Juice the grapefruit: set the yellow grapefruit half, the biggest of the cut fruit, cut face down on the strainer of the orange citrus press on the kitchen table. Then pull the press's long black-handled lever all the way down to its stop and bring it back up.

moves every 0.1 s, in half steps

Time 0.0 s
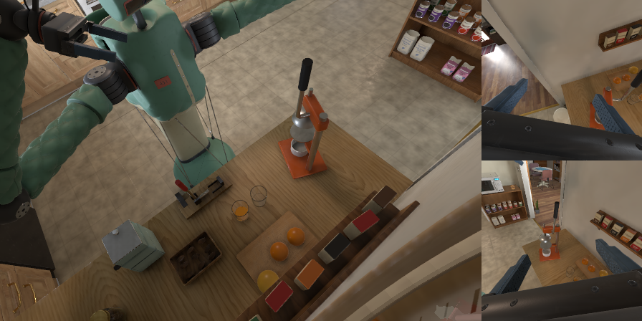C561 R421586374590543503516473405110e311652310 L575575442546559434412539473110e563641554

R496498501 L496496501
Re487500502
Re458488511
Re446480518
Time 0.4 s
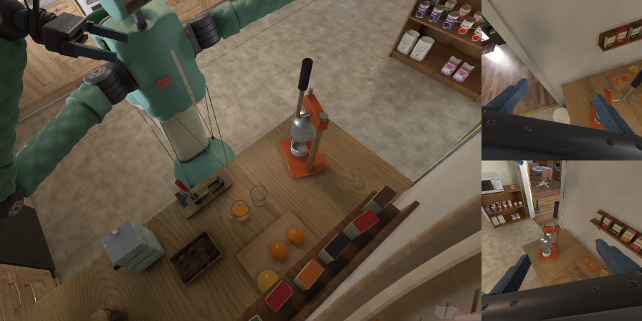C561 R422586374590543503516473405110e307650311 L575575442546559434412538474110e563641554

Re447478519
Re448476521
Re453478520
Re456480521
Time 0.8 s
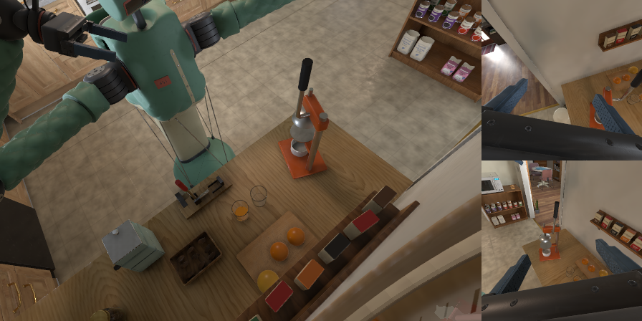C561 R421586374590543503516473405110e296644316 L575575442546559434412538473110e563641554

Re459476523
Re459478523
Re464478522
Re466480521
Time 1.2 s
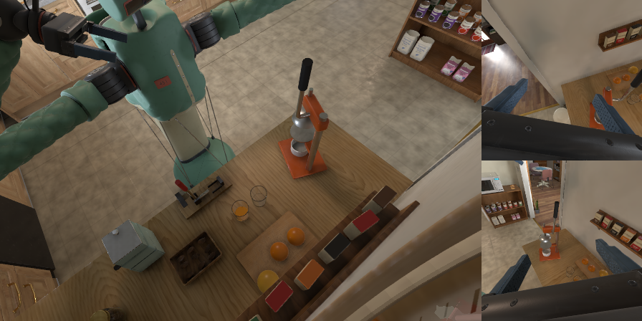C561 R421586374590543503516473405110e286638321 L575575442546559434412538473110e563641554

Re475484516
hold
hold
hold
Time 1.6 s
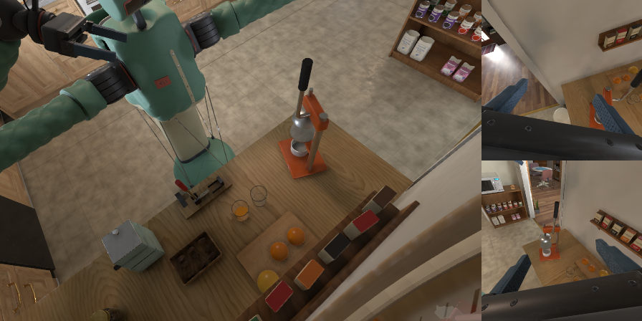C561 R421586374590543503516473405110e282636324 L575575442546559434412538473110e563641554

hold
hold
R501506502500500500485
R512516499
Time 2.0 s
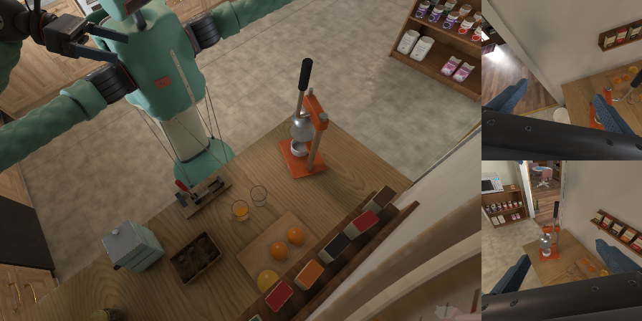C561 R422587374590543503516473405110e283636324 L575575442546559434412538473110e563641554

R528532497500504500500
R542550493503510500500
R556566488505520504500
R564576485508528507500e545486484
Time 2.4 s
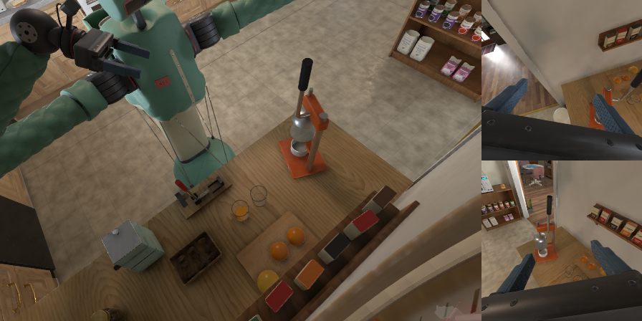C561 R433599371589545495507476403095e287636321 L575575442546559434412538473110e563641554

R564578485509534506500e552480483
R558572484509538506500e561476482
R551566485509538506500e570474483
R547564483508538507500e575474484
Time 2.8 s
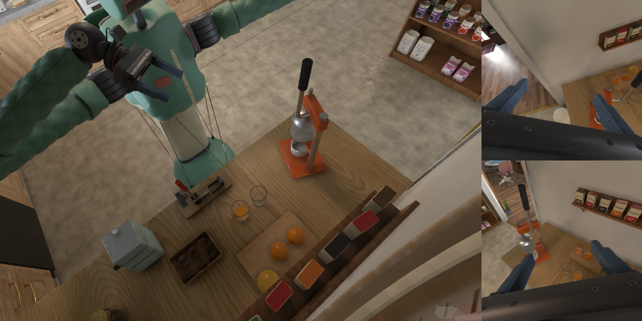C561 R446615368583550475481482403095e299631318 L575575442546559434412538473110e563641554

R544564482508538507500e581476485
R543562481508540507500e585478484 L494496499
R544566479506540505500e591482485
R548570477505538504500e596488486
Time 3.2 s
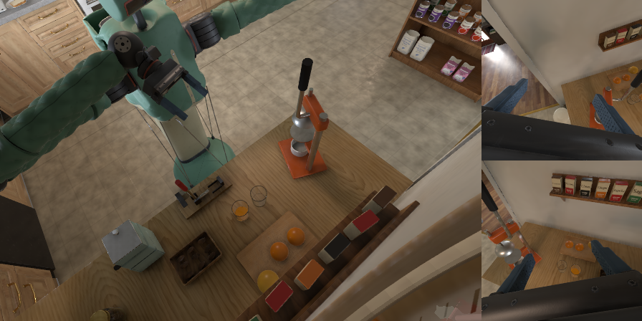C561 R456629364571555455455486412095e316625316 L575575442546559434412538473110e563641554

R554578475504536502500e599496486
R557584473503534500500e602506486
R557584470500530500500e598516487
R555586467500530500500e598526487
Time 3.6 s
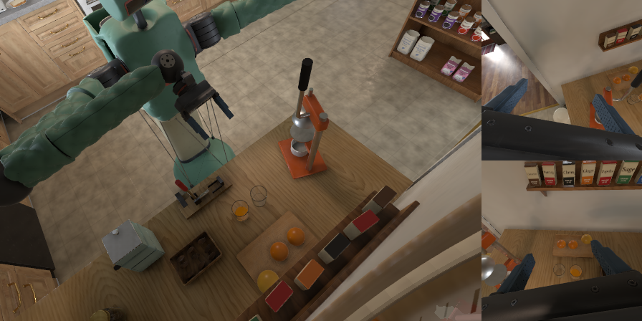C561 R470647357558556441435487425095e336625313 L575575442546559434412538473110e563641554

R553586463502528499500e589534489
R553588461502526499500e584540490
R549586456499524498500e576542491
R545584454498522497500e567546493
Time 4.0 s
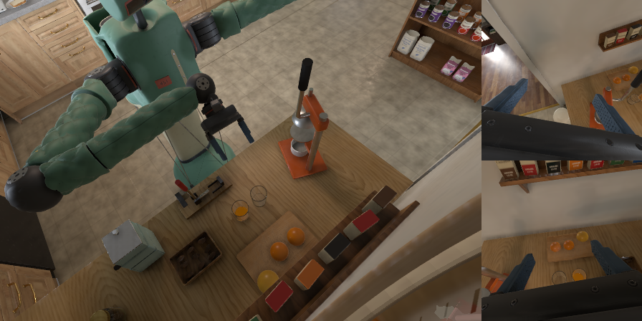C561 R481667348546556431422488439095e353632311 L575575442546559434412538473110e563641554

R542586449499520496500e557554493
R538584444499518496500e547554493
R532582436499518496500e540558493
R526582431499520496500e535558494
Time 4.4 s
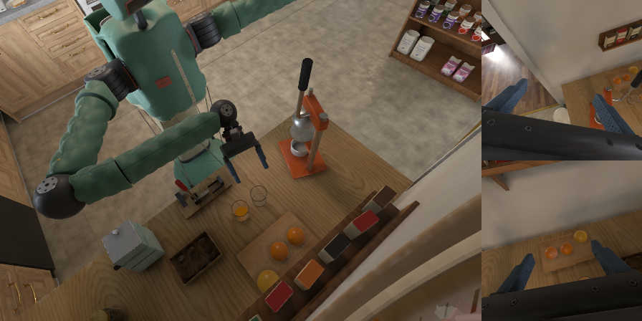C561 R490685335537554425414490451095e362643310 L575575442546559434412538473110e563641554

R517578425499520496500e522554493
R511574417499520496500e515554494
R503570413501520494500e508554494
R500570413501520494500e506548495
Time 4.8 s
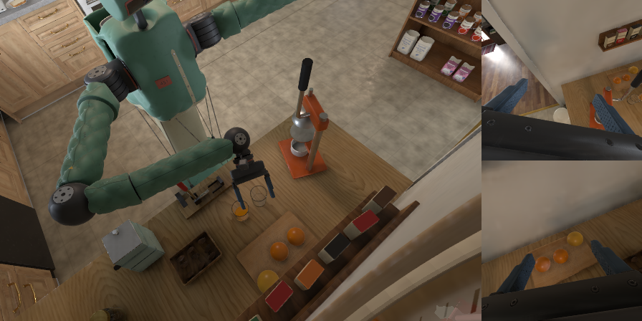C561 R493702317527554420407493464095e364653308 L575575442546559434412538473110e563641554

R498570414501518494500e508548497
R500572413501518494500e510552497
R500574416501516494500e508552497
R501574417499512496500e509550498
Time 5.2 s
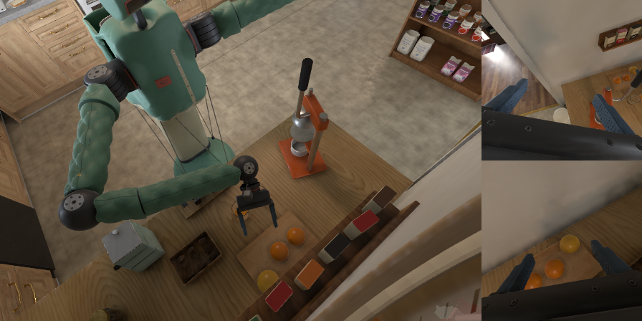C561 R493718299518553417403497476095e364663308 L575575442546559434412538473110e563641554

R500574420499510496500e510550500
R503580420499510496500e517550502
R504582425500508497500
R506576431500504497500
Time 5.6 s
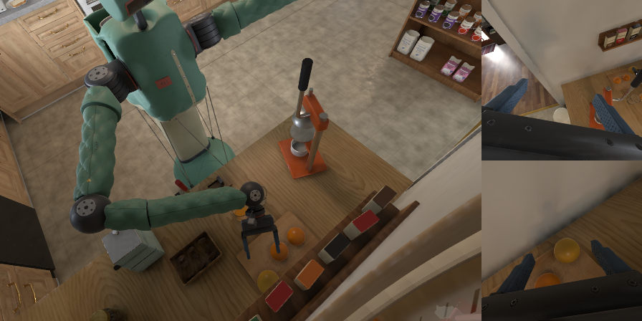C561 R495736282514553416401499483095e365672308 L575575442546559434412538474110e563641554

R503568440500502497500
R501558454
R500540470e519526506
R500522483
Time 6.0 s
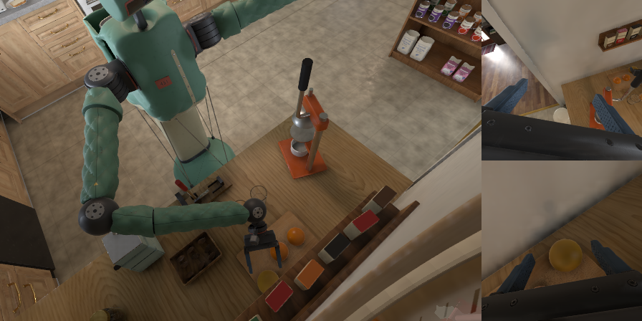C561 R496747273514553416401500483095e367679308 L575575442546559434412538473110e563641554

R500508493
hold
hold
R497498500
hold
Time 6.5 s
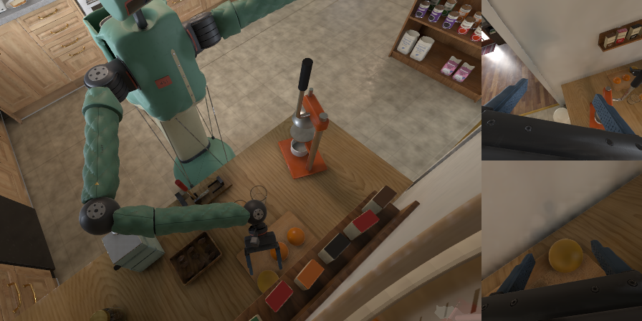C561 R496748272514553416401500483095e367680308 L575575442546559434412538473110e563641554

hold
R496494501
R494494502
hold
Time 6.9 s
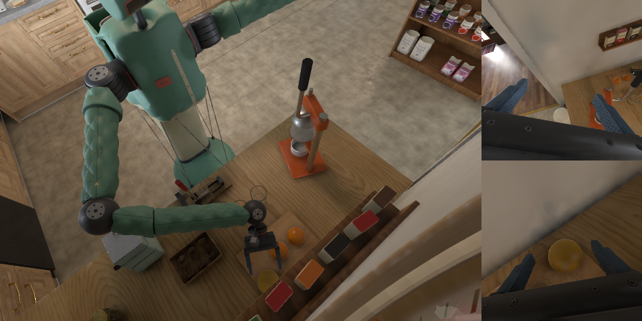C561 R495748272514553416401500483095e367680308 L575575442546559434412538473110e563641554

hold
R497496500
hold
R498502497
R500510493
R502524483500502500500
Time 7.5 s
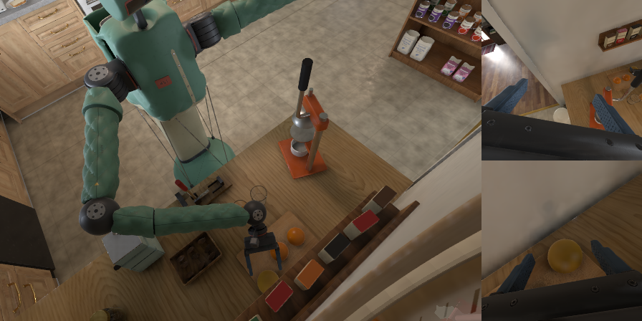C561 R496749271514553416401500483095e367680308 L575575442546559434412538473110e563641554

R505540469
R505548464
R505548466e527532510
R503536473e529522509
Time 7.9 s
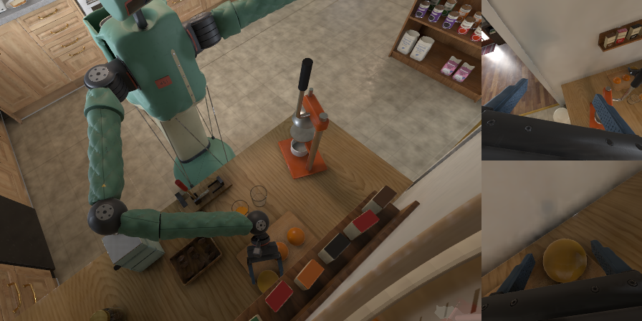C561 R497759264513553416401500484095e370686310 L575575442546559434412538473110e563641554

R500522483
R498512491
hold
hold
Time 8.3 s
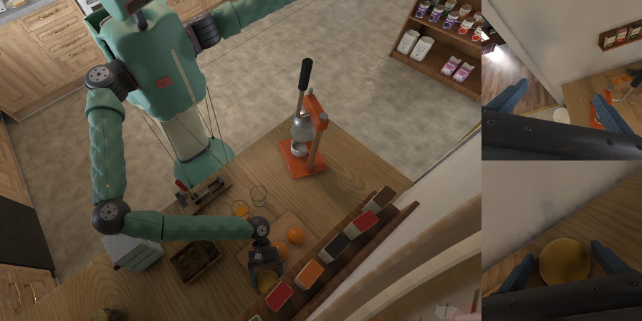C561 R498763262513553416401500484095e371687310 L575575442546559434412538473110e563641554

hold
R498498501502500499495
hold
R497498500500500500500
hold
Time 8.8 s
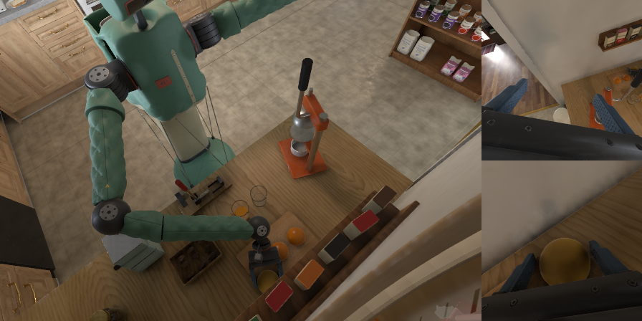C561 R498763262514553416401500484090e371687310 L575575442546559434412538473110e563641554

R497496500500500500495
hold
R497496502500500500495
hold
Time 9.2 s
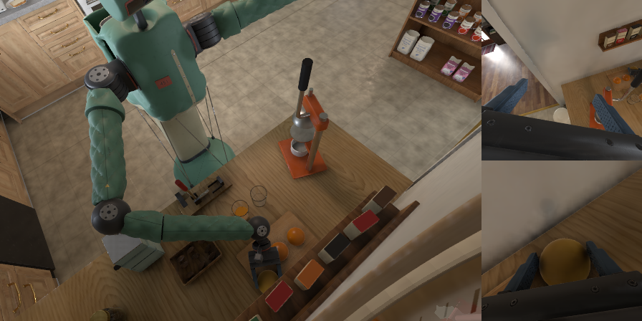C561 R498763262513553416401500484080e371687310 L575575442546559434412538473110e563641554

R497498500500500500495
R497498500
R497498500500500500495
hold
R497498500500500500505
hold
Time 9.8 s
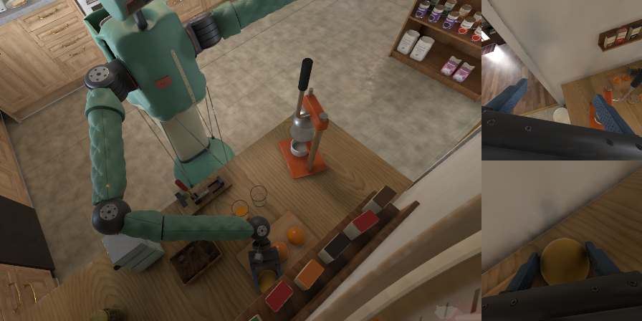C561 R498763262513553416401500484077e371687310 L575575442546559434412538473110e563641554

hold
R497488502500500500505
R497474502
R498450501
R498430504
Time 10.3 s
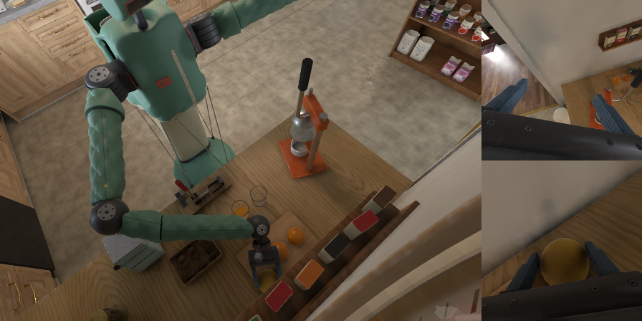C561 R498758262513553417401499484076e370685309 L575575441546559434412538474110e563641554

R498412517e498462497
R498408534499498498500e498458497
R502418556499494498505e503464498
R504438576500492500500e506476501
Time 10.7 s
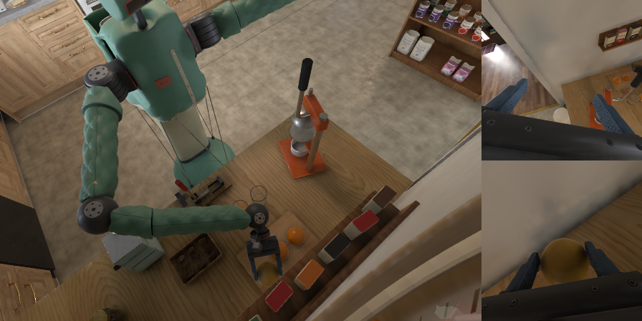C561 R498740269516553417402500482076e367676308 L575575442546559434412538473110e563641554

R505460594500488500500e508488501
R506472605500484500500e508490501
R505486611500480500500e508500501 L496500501
R508480611500478500500e508496501
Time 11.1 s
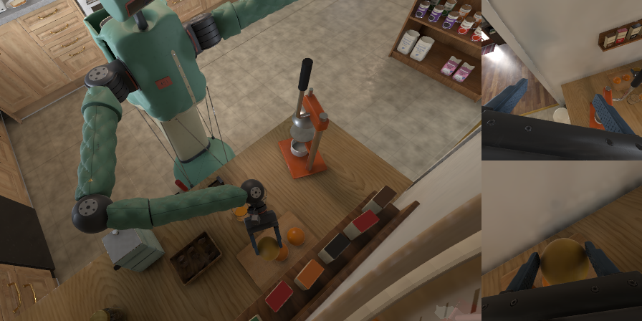C561 R500734291525553419404500471076e366672308 L575575442546559434412538474110e563641553

R507484614500476500500e511496502
R507484614500476500500e518500504
R509484616500474500500e524498505
R509484613500474500500e524494505
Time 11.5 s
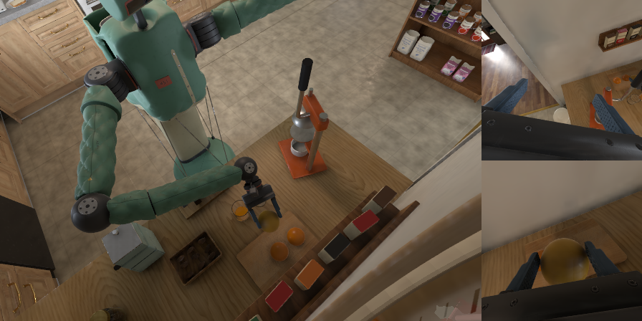C561 R502731315539553424411500454076e368670308 L575575442546559434412538473110e563641554

R507488614502474499500e526500505
R508480611502476499500e529498506
R506484612500476500500e533502508
R507484614500474500500e536502508
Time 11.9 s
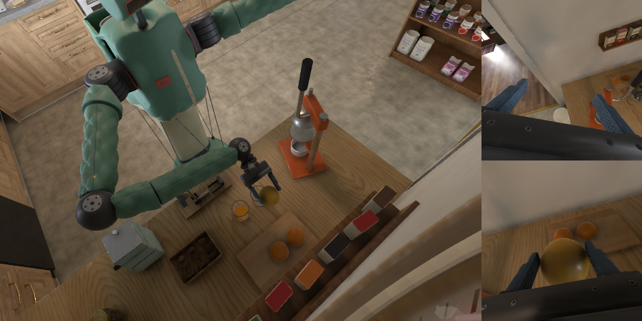C561 R504728339552553433421500439076e372669309 L575575442546559434412538473110e563641554

R507484614500474500500e540496510
R507482617500474500500e543494511
R505484614500476500500e548500514
R506484615502474499500e550500517
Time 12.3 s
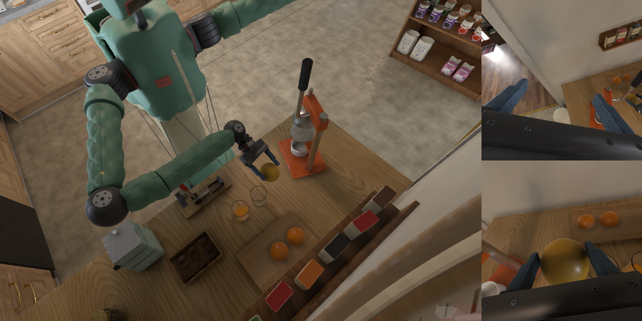C561 R506726364564553444434500425076e381667311 L575575442546559434412538473110e563641554

R506484612502474499500e550496517
R506484612500476500500e553502518
R505480614500478500500e562500523 Le502504496
R505484614500478500500e565500527
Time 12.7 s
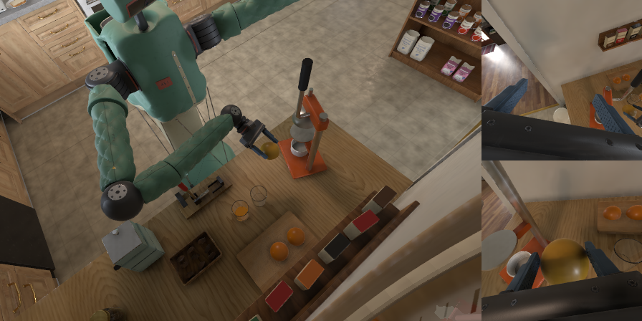C561 R508723388572553456448500414076e392667315 L575575442546559434412538474110e563641553

R507480614499482498500e573498531
R509488616500486500500e583506538
R519484603502490499500e582504544 Le502504496
R528488589502492499500e579504546
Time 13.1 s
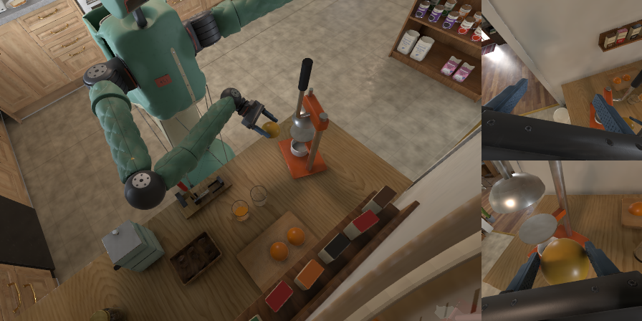C561 R511719412577553465458500409076e409665323 L575575442546559434412538473110e563640554

R537496563e564510539 Le503510488
R543488538
R534500512500498500500
R523494498
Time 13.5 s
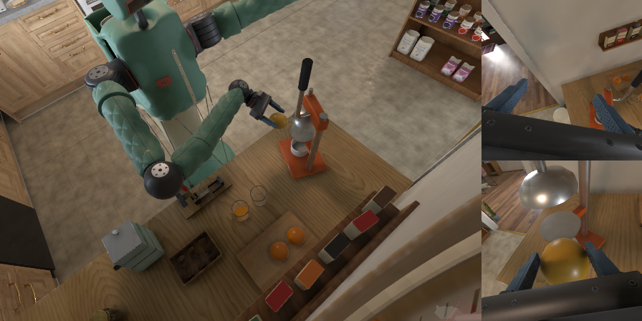C561 R520719421578553466460501408076e419666330 L575575442546559434412538474110e563641553

R508498497
L493496500
R498496501
hold
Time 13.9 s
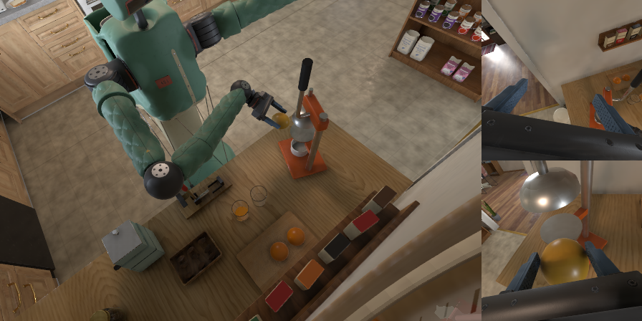C561 R521719420578553467461501408076e419667330 L575575442546559434412539473110e563640553

hold
L496496501
R499498498
R506498495
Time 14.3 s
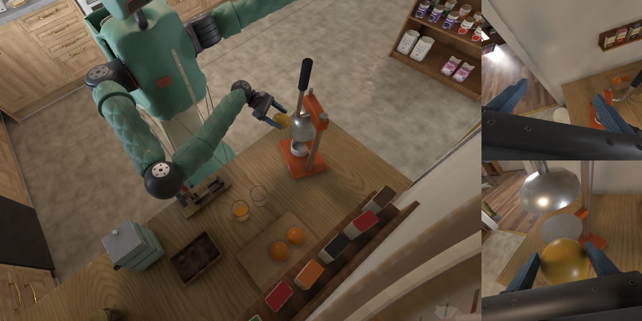C561 R522720420578553467460501408076e419667330 L575575442546559434412538473110e563640553

R520500490
R535502484e509504508
R549504479499500498500e513502510 Le502508499
R558506474e516508511
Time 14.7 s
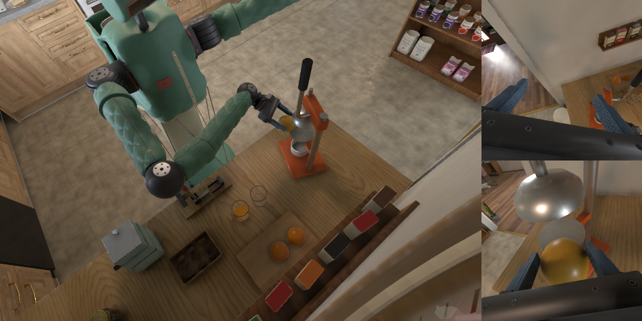C561 R529721417578553466460500408076e420667331 L575575442546559434412538473110e563641552

R560502473e516506511 Le502500506
R551510475500502500500e517516512
R543508478e513518510
R532504483e510510507
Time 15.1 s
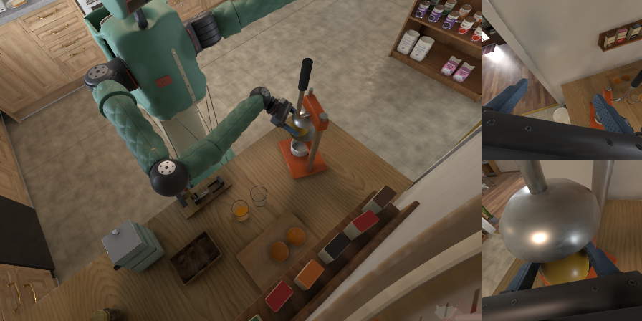C561 R541723411577553466459500409076e423668333 L575575442546559434412538473110e563640553

R522510489
R512506496
R503506498
hold
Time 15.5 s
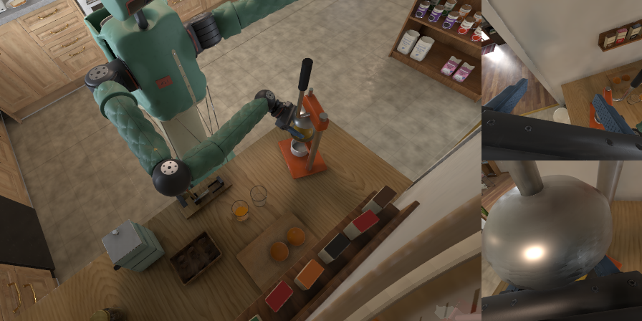C561 R545725410578553466459500409076e424670333 L575575442546559434412538473110e563641553

hold
hold
R497500500500500500528
hold
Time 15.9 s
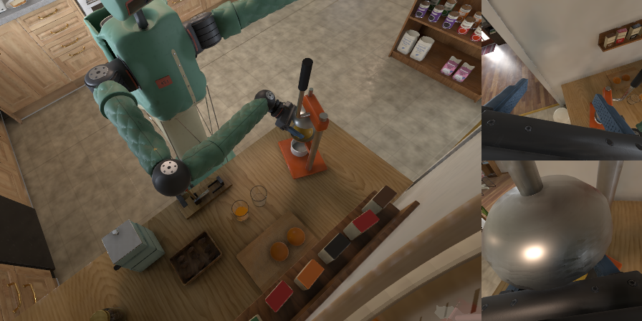C561 R545725410578553466460500409076e424670333 L575575442546559434412538473110e563641553

hold
hold
hold
hold
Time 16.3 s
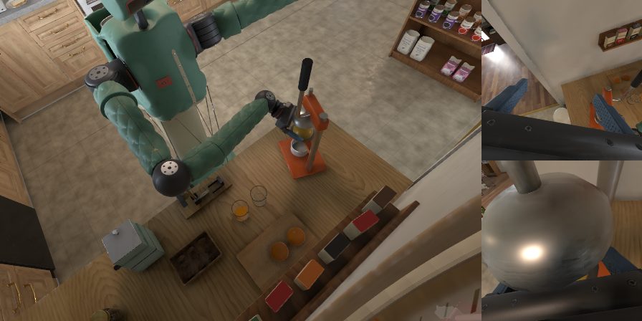C561 R545726409578553466460500409104e424670333 L575575442546559434412538473110e563641553

hold
hold
hold
R489496506
R477494509
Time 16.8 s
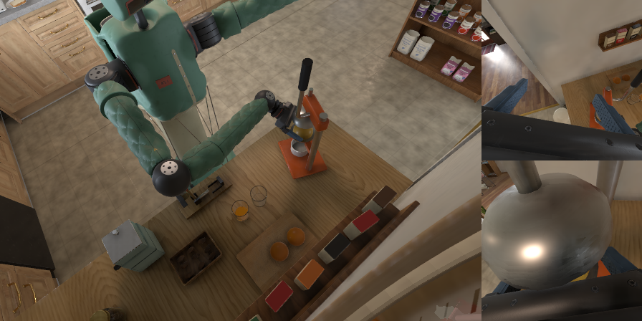C561 R545726410578553466460500409104e424670333 L575575442546559434412538473110e563641553

R459490518e496500495
R441484524e492496493
R424472529e484488489 Le501506502
R416458528500498500500e478480484
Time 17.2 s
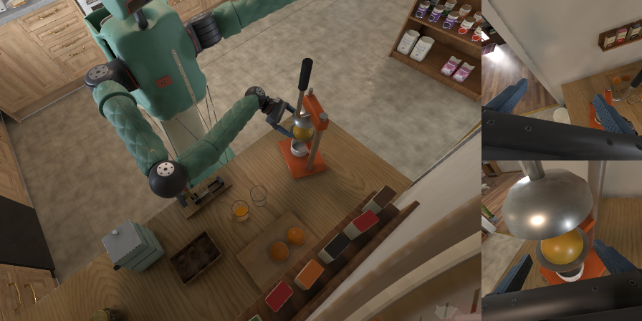C561 R533723415578553466460500408104e421668331 L575575442546559434412538473110e563640553

R425442513500496500500e470466480
R437424499501494502500e458456474
R460412483501490502500e446450471
R475404473504488502500e436444468
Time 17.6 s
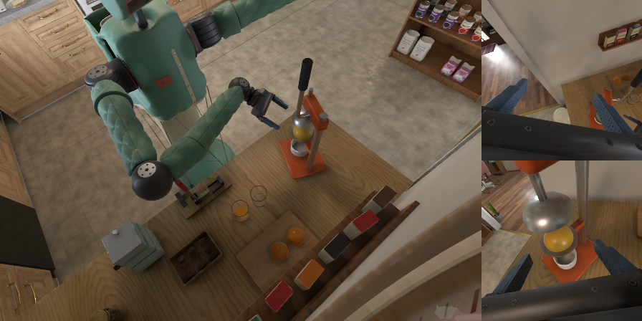C561 R520708415579553470464500407104e412658326 L575575442546559434412538473110e563641553

R487394465504486502500e432440468
R493394463503484500500e431446471 L496496501
R493396463503484500500e431450474
R493396463503484500500e432452478
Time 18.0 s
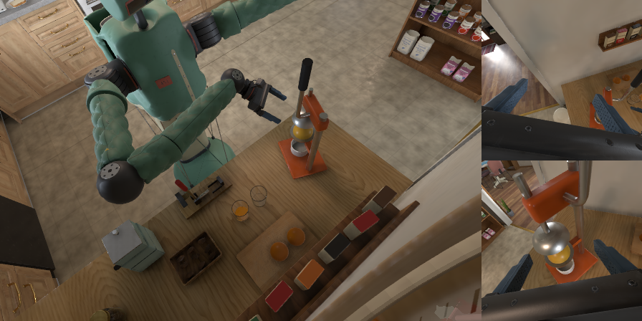C561 R519686407581555480475502403104e396645320 L575575442546559434412538473110e563641553

R494394462504484502500e431452481
R494398462504484502500e438460487
R493396460504484499500e440464490
R491396462504484499500e444466492
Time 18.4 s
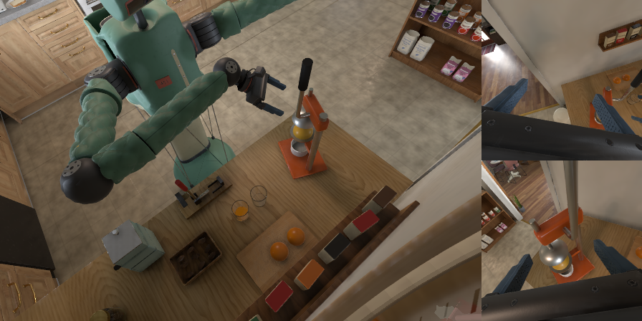C561 R518665399582556492487505401104e381634316 L575575442546559434412538473110e563641553

R491396464503484500500e452468496
R493396463503486500500e459472498
R502400466503488500500e477476502
R515408469503490500500e496480505
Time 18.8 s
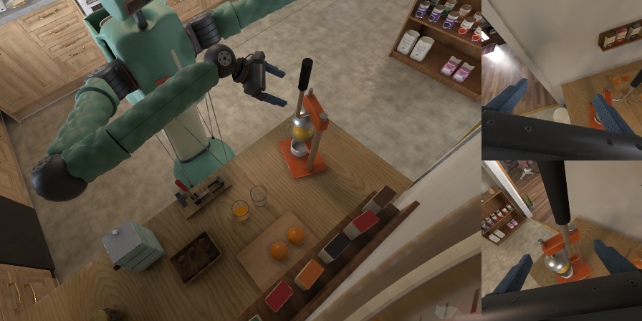C561 R517643391583556502497507400104e371626316 L575575442546559434412538473110e563641554

R537426475501494502500e526486511
R555442484500496500500e548490517
R566460496e562494519
R564476500e564498520
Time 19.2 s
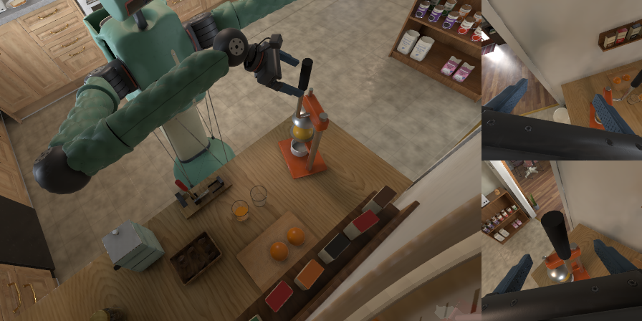C561 R529631387582557505501508400104e378622319 L575575442546559434412538473110e563641554

R547488503e551504515
R524492502e534508509
R506492501e521508504
Re517508502 L492494499
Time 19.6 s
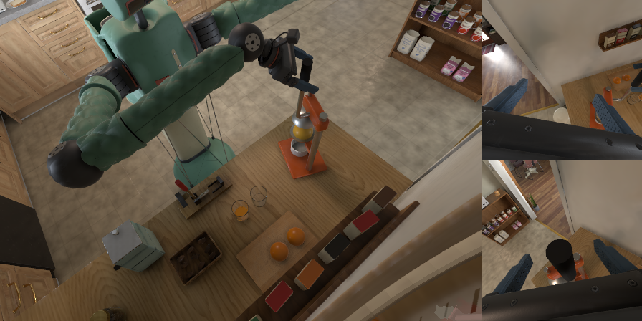C561 R536629387582557505501508400104e383621322 L575575442546559434412538473110e563641553

R496498501
hold
hold
hold
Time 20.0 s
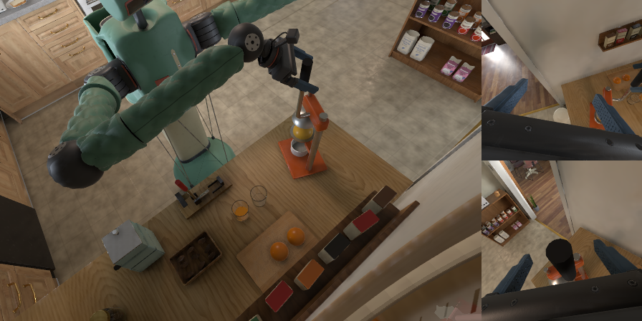C561 R536629388582557505501508400104e384622322 L575575442546559434412538473110e563641554

R496496501500500500460 L496496501
R496496501502500499460
R494496499502500499460
R494498499500500500460
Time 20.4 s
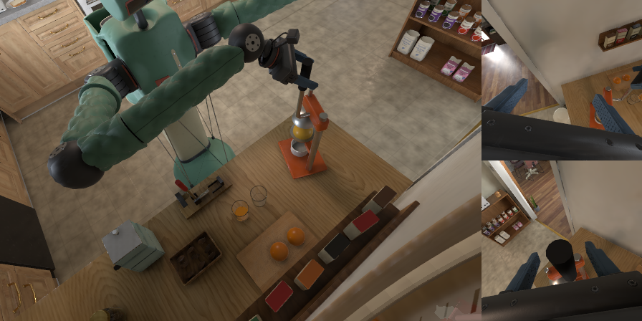C561 R536629388582557505501508400066e384622321 L575575442546559434412538473110e563641553

R496496501500500500460
R497496502500500500460
R497496502500500500460
R496498501500500500460
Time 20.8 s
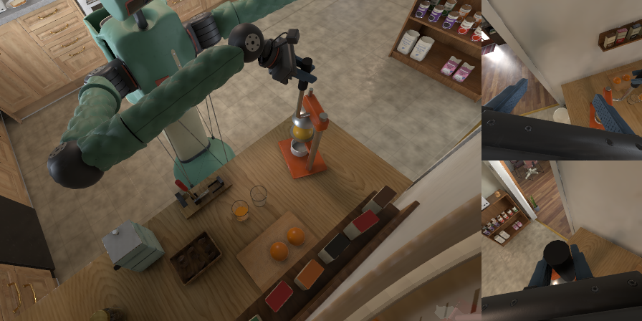C561 R536629387582557505500508400028e384622322 L575575442546559434412538473110e563641554

hold
hold
R495496506497500500500
R492496513493498498500
R489496528485496496500
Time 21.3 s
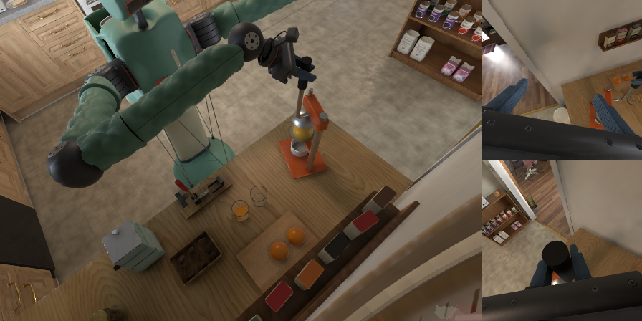C561 R536629388582556504500506400028e384621322 L575575442546559434412538473110e563641554

R483498545475494496500
R480500560469490498500e519466523
R479506566464484502500e522462526
R479510566464482505500e525466527
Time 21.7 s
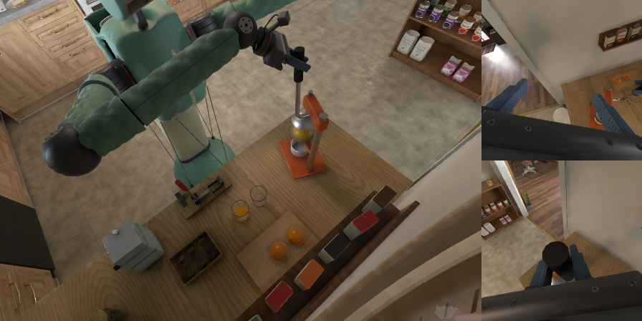C561 R533630400584555496505485401028e386613327 L575575442546559434412538473110e563641554

R477516567462482503500e529468529
R479520563462484503500e528466531
R478524561462484503500
R479528558462484503500
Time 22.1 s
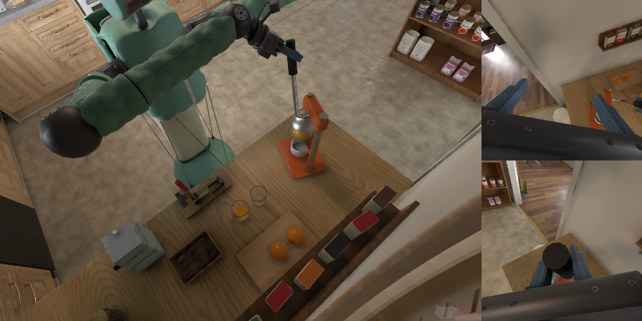C561 R529634413584554489515458410028e390604333 L575575442546559434412538473110e563641553

R481532554462486503500
R482536553462486503500
R482540553461484501500e536472538
R484542549461484501500
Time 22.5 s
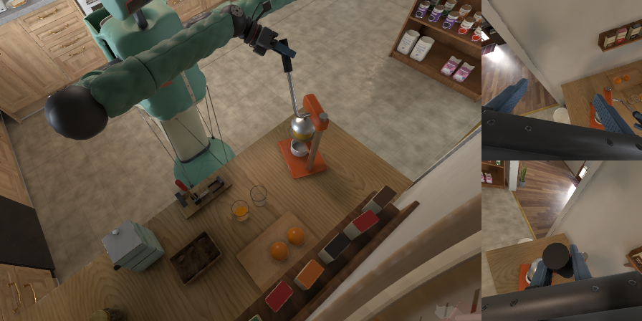C561 R526641425585550483523436427028e396597341 L575575442546559434412538473110e563641553

R485546546461482501500
R485550544461482501500
R487552540461484501500e541486539
R489556536461486501500e544484542
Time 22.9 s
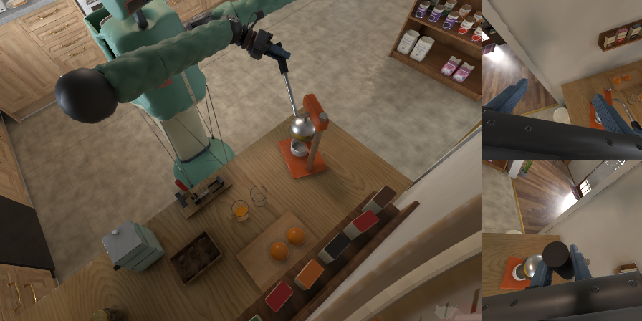C561 R523652434588544480529419450028e402592348 L575575442546559434412538473110e563641553

R489560533461486501500e545486544
R490562527461488501500e549490546
R491566522460492500500e557492553
R493568518459496498500e564496560
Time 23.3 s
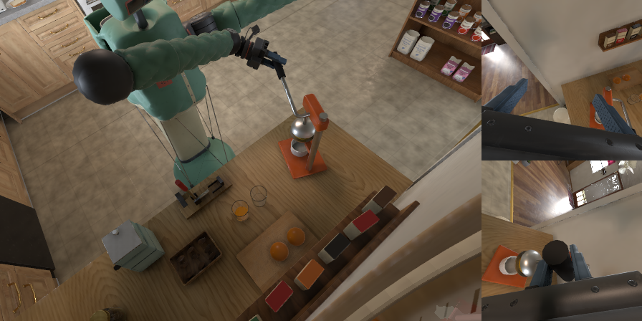C561 R521666441590536477531408477028e412589358 L575575442546559434412538473110e563641553

R494568512459498495500e569500566
R496568505460500493500e572504571
R497566500461502491500e571510569
R498566497464502492500e569516566
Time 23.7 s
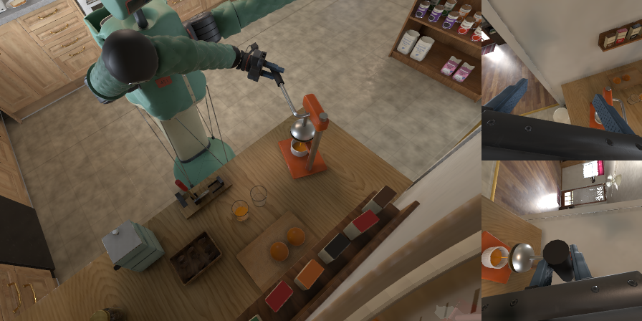C561 R521679443592523469525403503029e425589371 L575575442546559434412538473110e563640553

R498562494469502495500e561518559
R500550493478502497500e547516547
R500540493484500499500e536516535
R500532493488500501500e528516524
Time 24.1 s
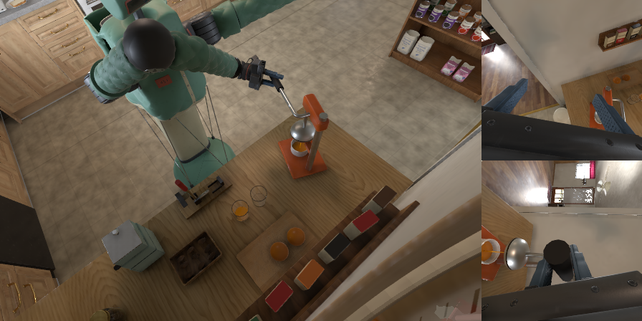C561 R521687443593513466520404519029e432590380 L575575442546559434412538473110e564641553

hold
hold
hold
hold
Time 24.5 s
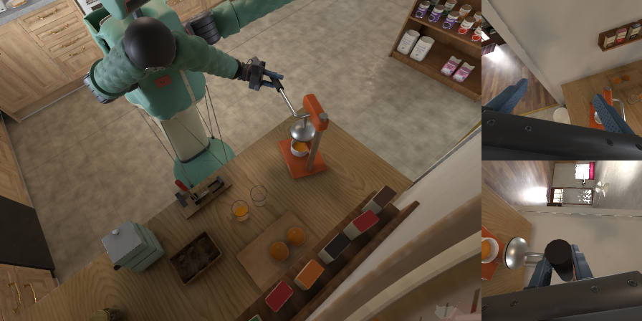C561 R521687443593512466520404520031e433590380 L574575442546559434412539473110e564641553

hold
hold
hold
hold
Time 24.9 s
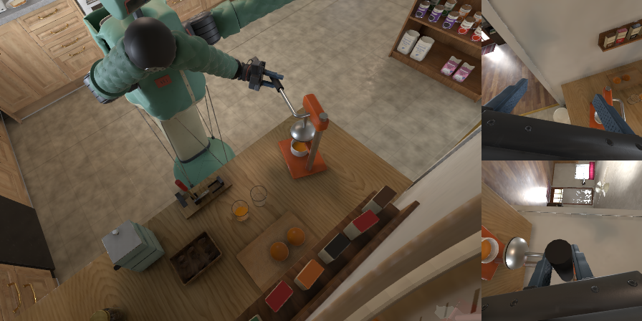C561 R521687443593512466520404520031e433590380 L575575442546559434412538473110e564641553

hold
hold
hold
hold
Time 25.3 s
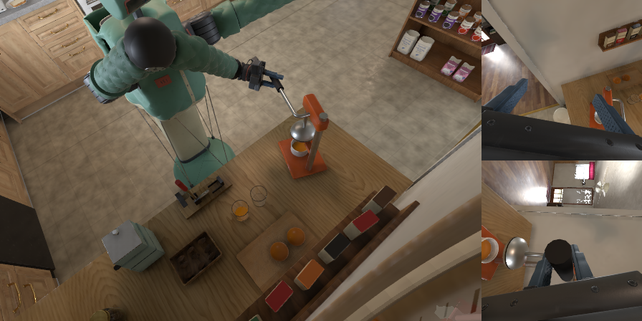C561 R521687443593512466520404520031e433590380 L575575442546559434412538473110e564641553

hold
R499514496501502504500
R498504497506502505500
R499484498515500506500
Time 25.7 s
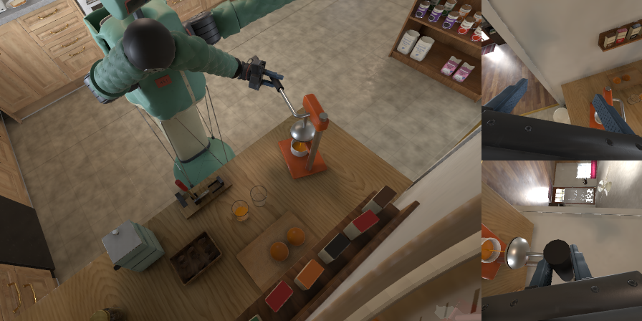C561 R521686443593515466522404518029e432590379 L575575442546559434412538473110e564641553

R497460500526500508500
R498438497533500508500e449494441
R500426493536500508500
R502424489536500508500
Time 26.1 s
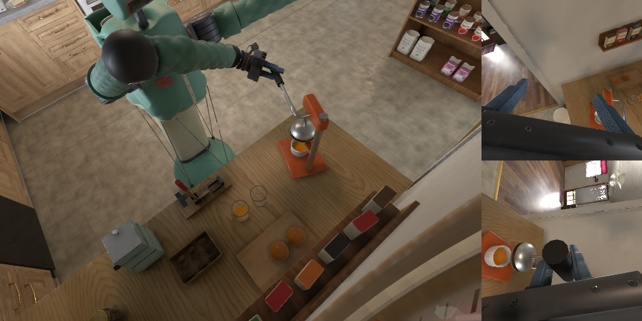C561 R521676443591529471529404496028e421588367 L575575442546559434412538473110e564640552

R502426486538502507500
R504430479536504505500e450512443
R505430476537506503500e456512451
R506432471537512500500e463518453
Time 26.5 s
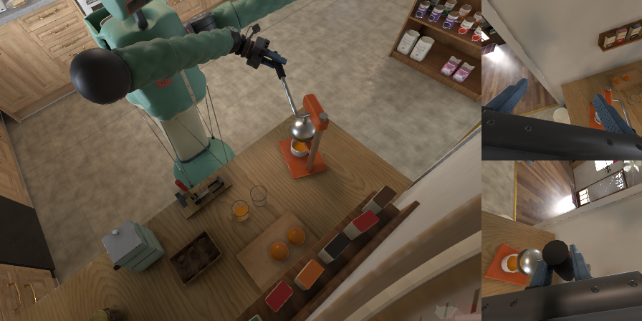C561 R522662439588542479535411470028e408589355 L575575442546559434412538473110e563640553

R508436467536516498500e472524459
R507440462538518497500e476526461
R507440460538518497500
R508446457536518498500
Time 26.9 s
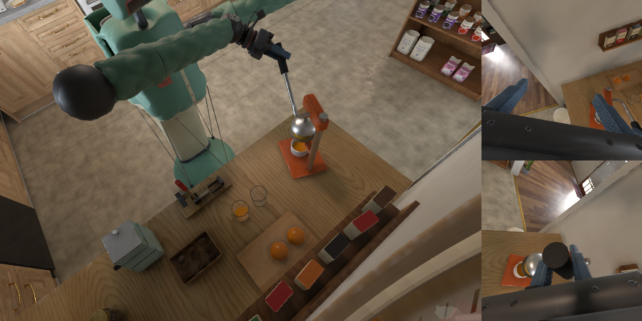C561 R524649432586548481531423445028e400592347 L575575442546559434412538473110e563640553

R508448454536518498500
R509452451538516497500
R511454447538516497500e480538463
R511456444539516499500e482538466
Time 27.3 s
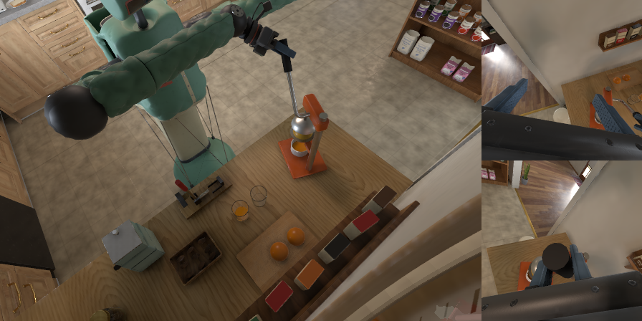C561 R526640422584553485524440424028e394598339 L575575442546559434412538473110e563640553

R513460443539516499500e484540465
R511464442539516496500
R513468440538516494500
R513474440536516495500
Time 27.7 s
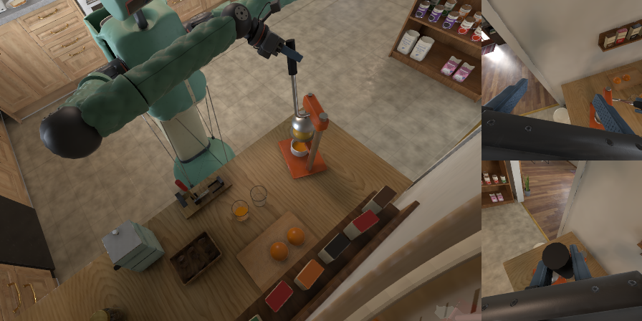C561 R530633410583556493516464408028e389606331 L575575442546559434412538473110e563641553

R513478438538516497500
R515482436536518495500e493546473
R514486435538518497500e495544476
R513490438534514499500e498546477
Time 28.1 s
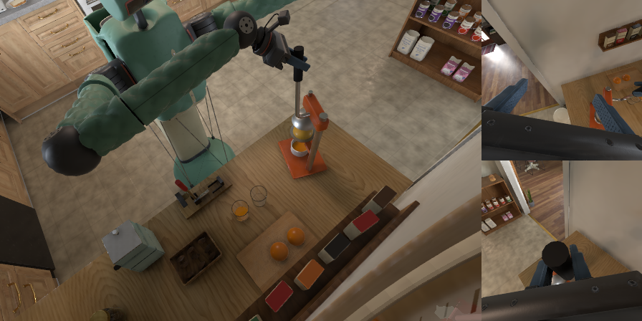C561 R533630397583556500507490401028e385615325 L575575442546559434412538473110e563641553

R513494443531512502500e500546480
R508496457524508502500
R504498472516506501500
hold
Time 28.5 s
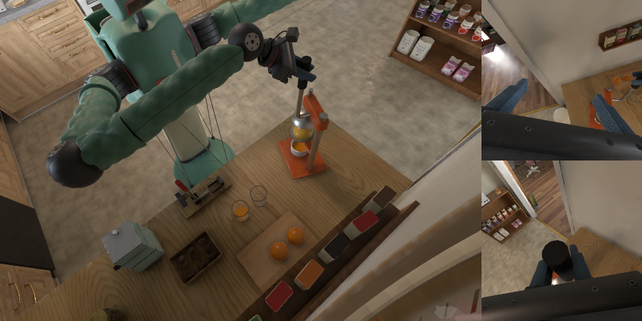C561 R536629388582557506503507400028e384621322 L575575441546559434412538473110e563641553

R498496497
R497496500502504499500
hold
R496496498502504499540
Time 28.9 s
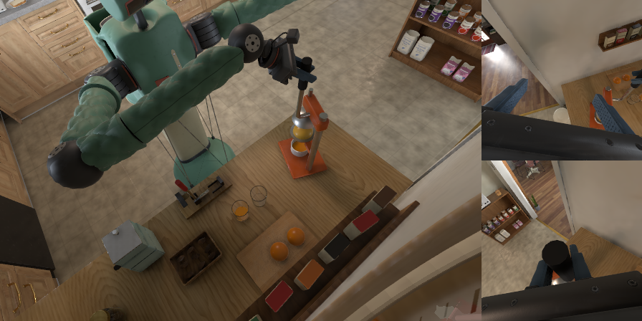C561 R536629388582557506502508400028e384622322 L575575442546559434412538473110e563641553

R496496498502502499540
R496496501500502500540
R496496501500502500534
hold
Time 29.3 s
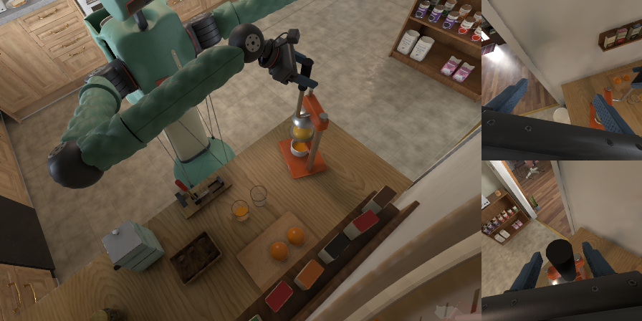C561 R536629388582557506501508400072e384622322 L575575442546559434412538473110e563641553

hold
R494496499
R484496499
R469494498
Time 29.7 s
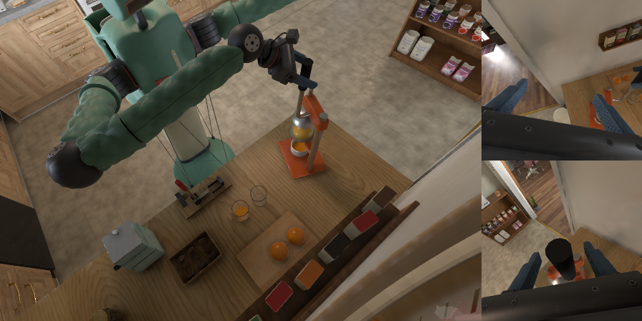C561 R535629387582557505501508400072e383622321 L575575442546559434412538473110e563641553

R443490497
R422486498
R407484509e445496486
R406484525e446490491
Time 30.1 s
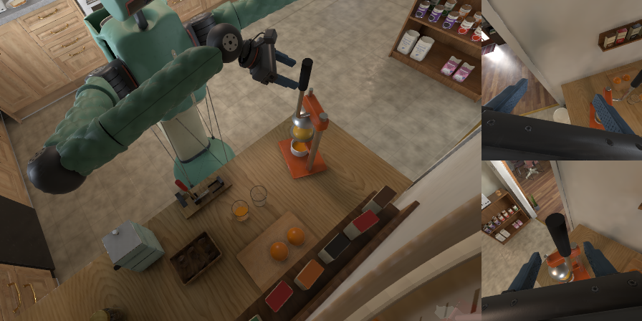C561 R521627388582557505501508400072e371621318 L575575442546559434412538473110e563641553

R423488540e465490496
R440492547
R463494540
R477496527
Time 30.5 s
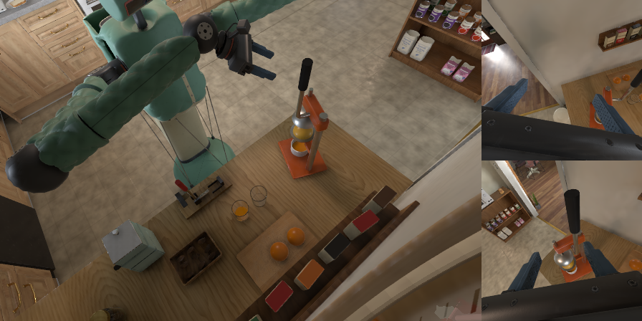C561 R508626396582557505501508400072e364618318 L575575442546559434412538473110e563641554

R487496512
hold
hold
hold
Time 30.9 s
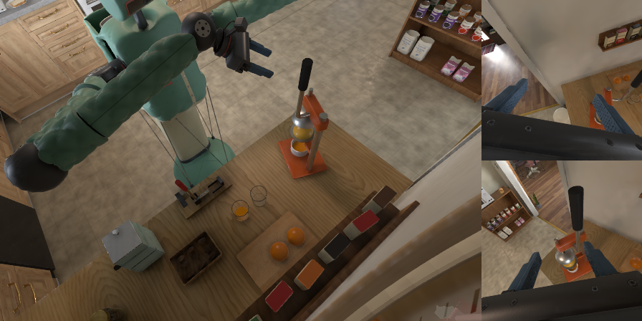C561 R507626398582557505501508400072e364617318 L575575441546559434412538474110e563641553

hold
hold
R497496502
R497496502
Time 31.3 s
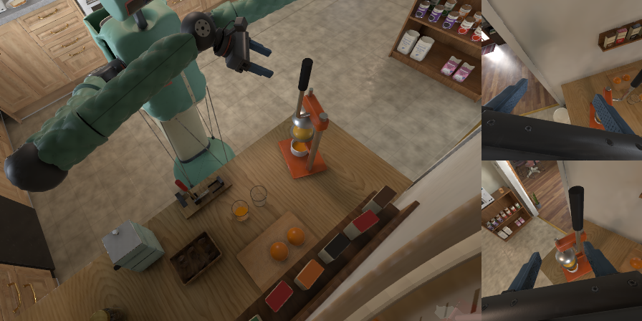C561 R507626398582557505501508400072e364617318 L575575442546559434412538473110e563641553

hold
hold
hold
hold
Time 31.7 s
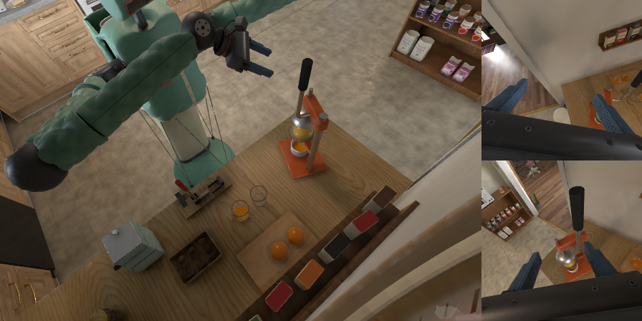C561 R507625398582557505501508400072e364617318 L575575442546559434412538473110e563641553

hold
hold
hold
hold
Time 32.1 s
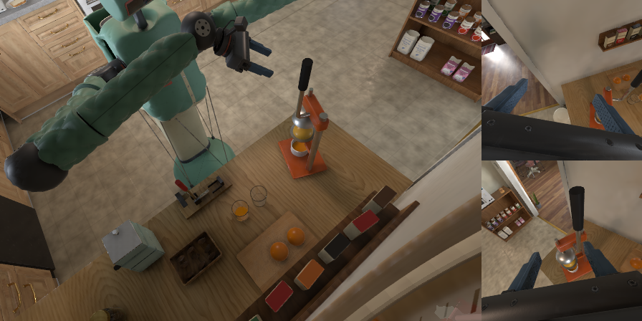C561 R507625398582557505501508400072e364617318 L575575442546559434412538473110e563641553

done
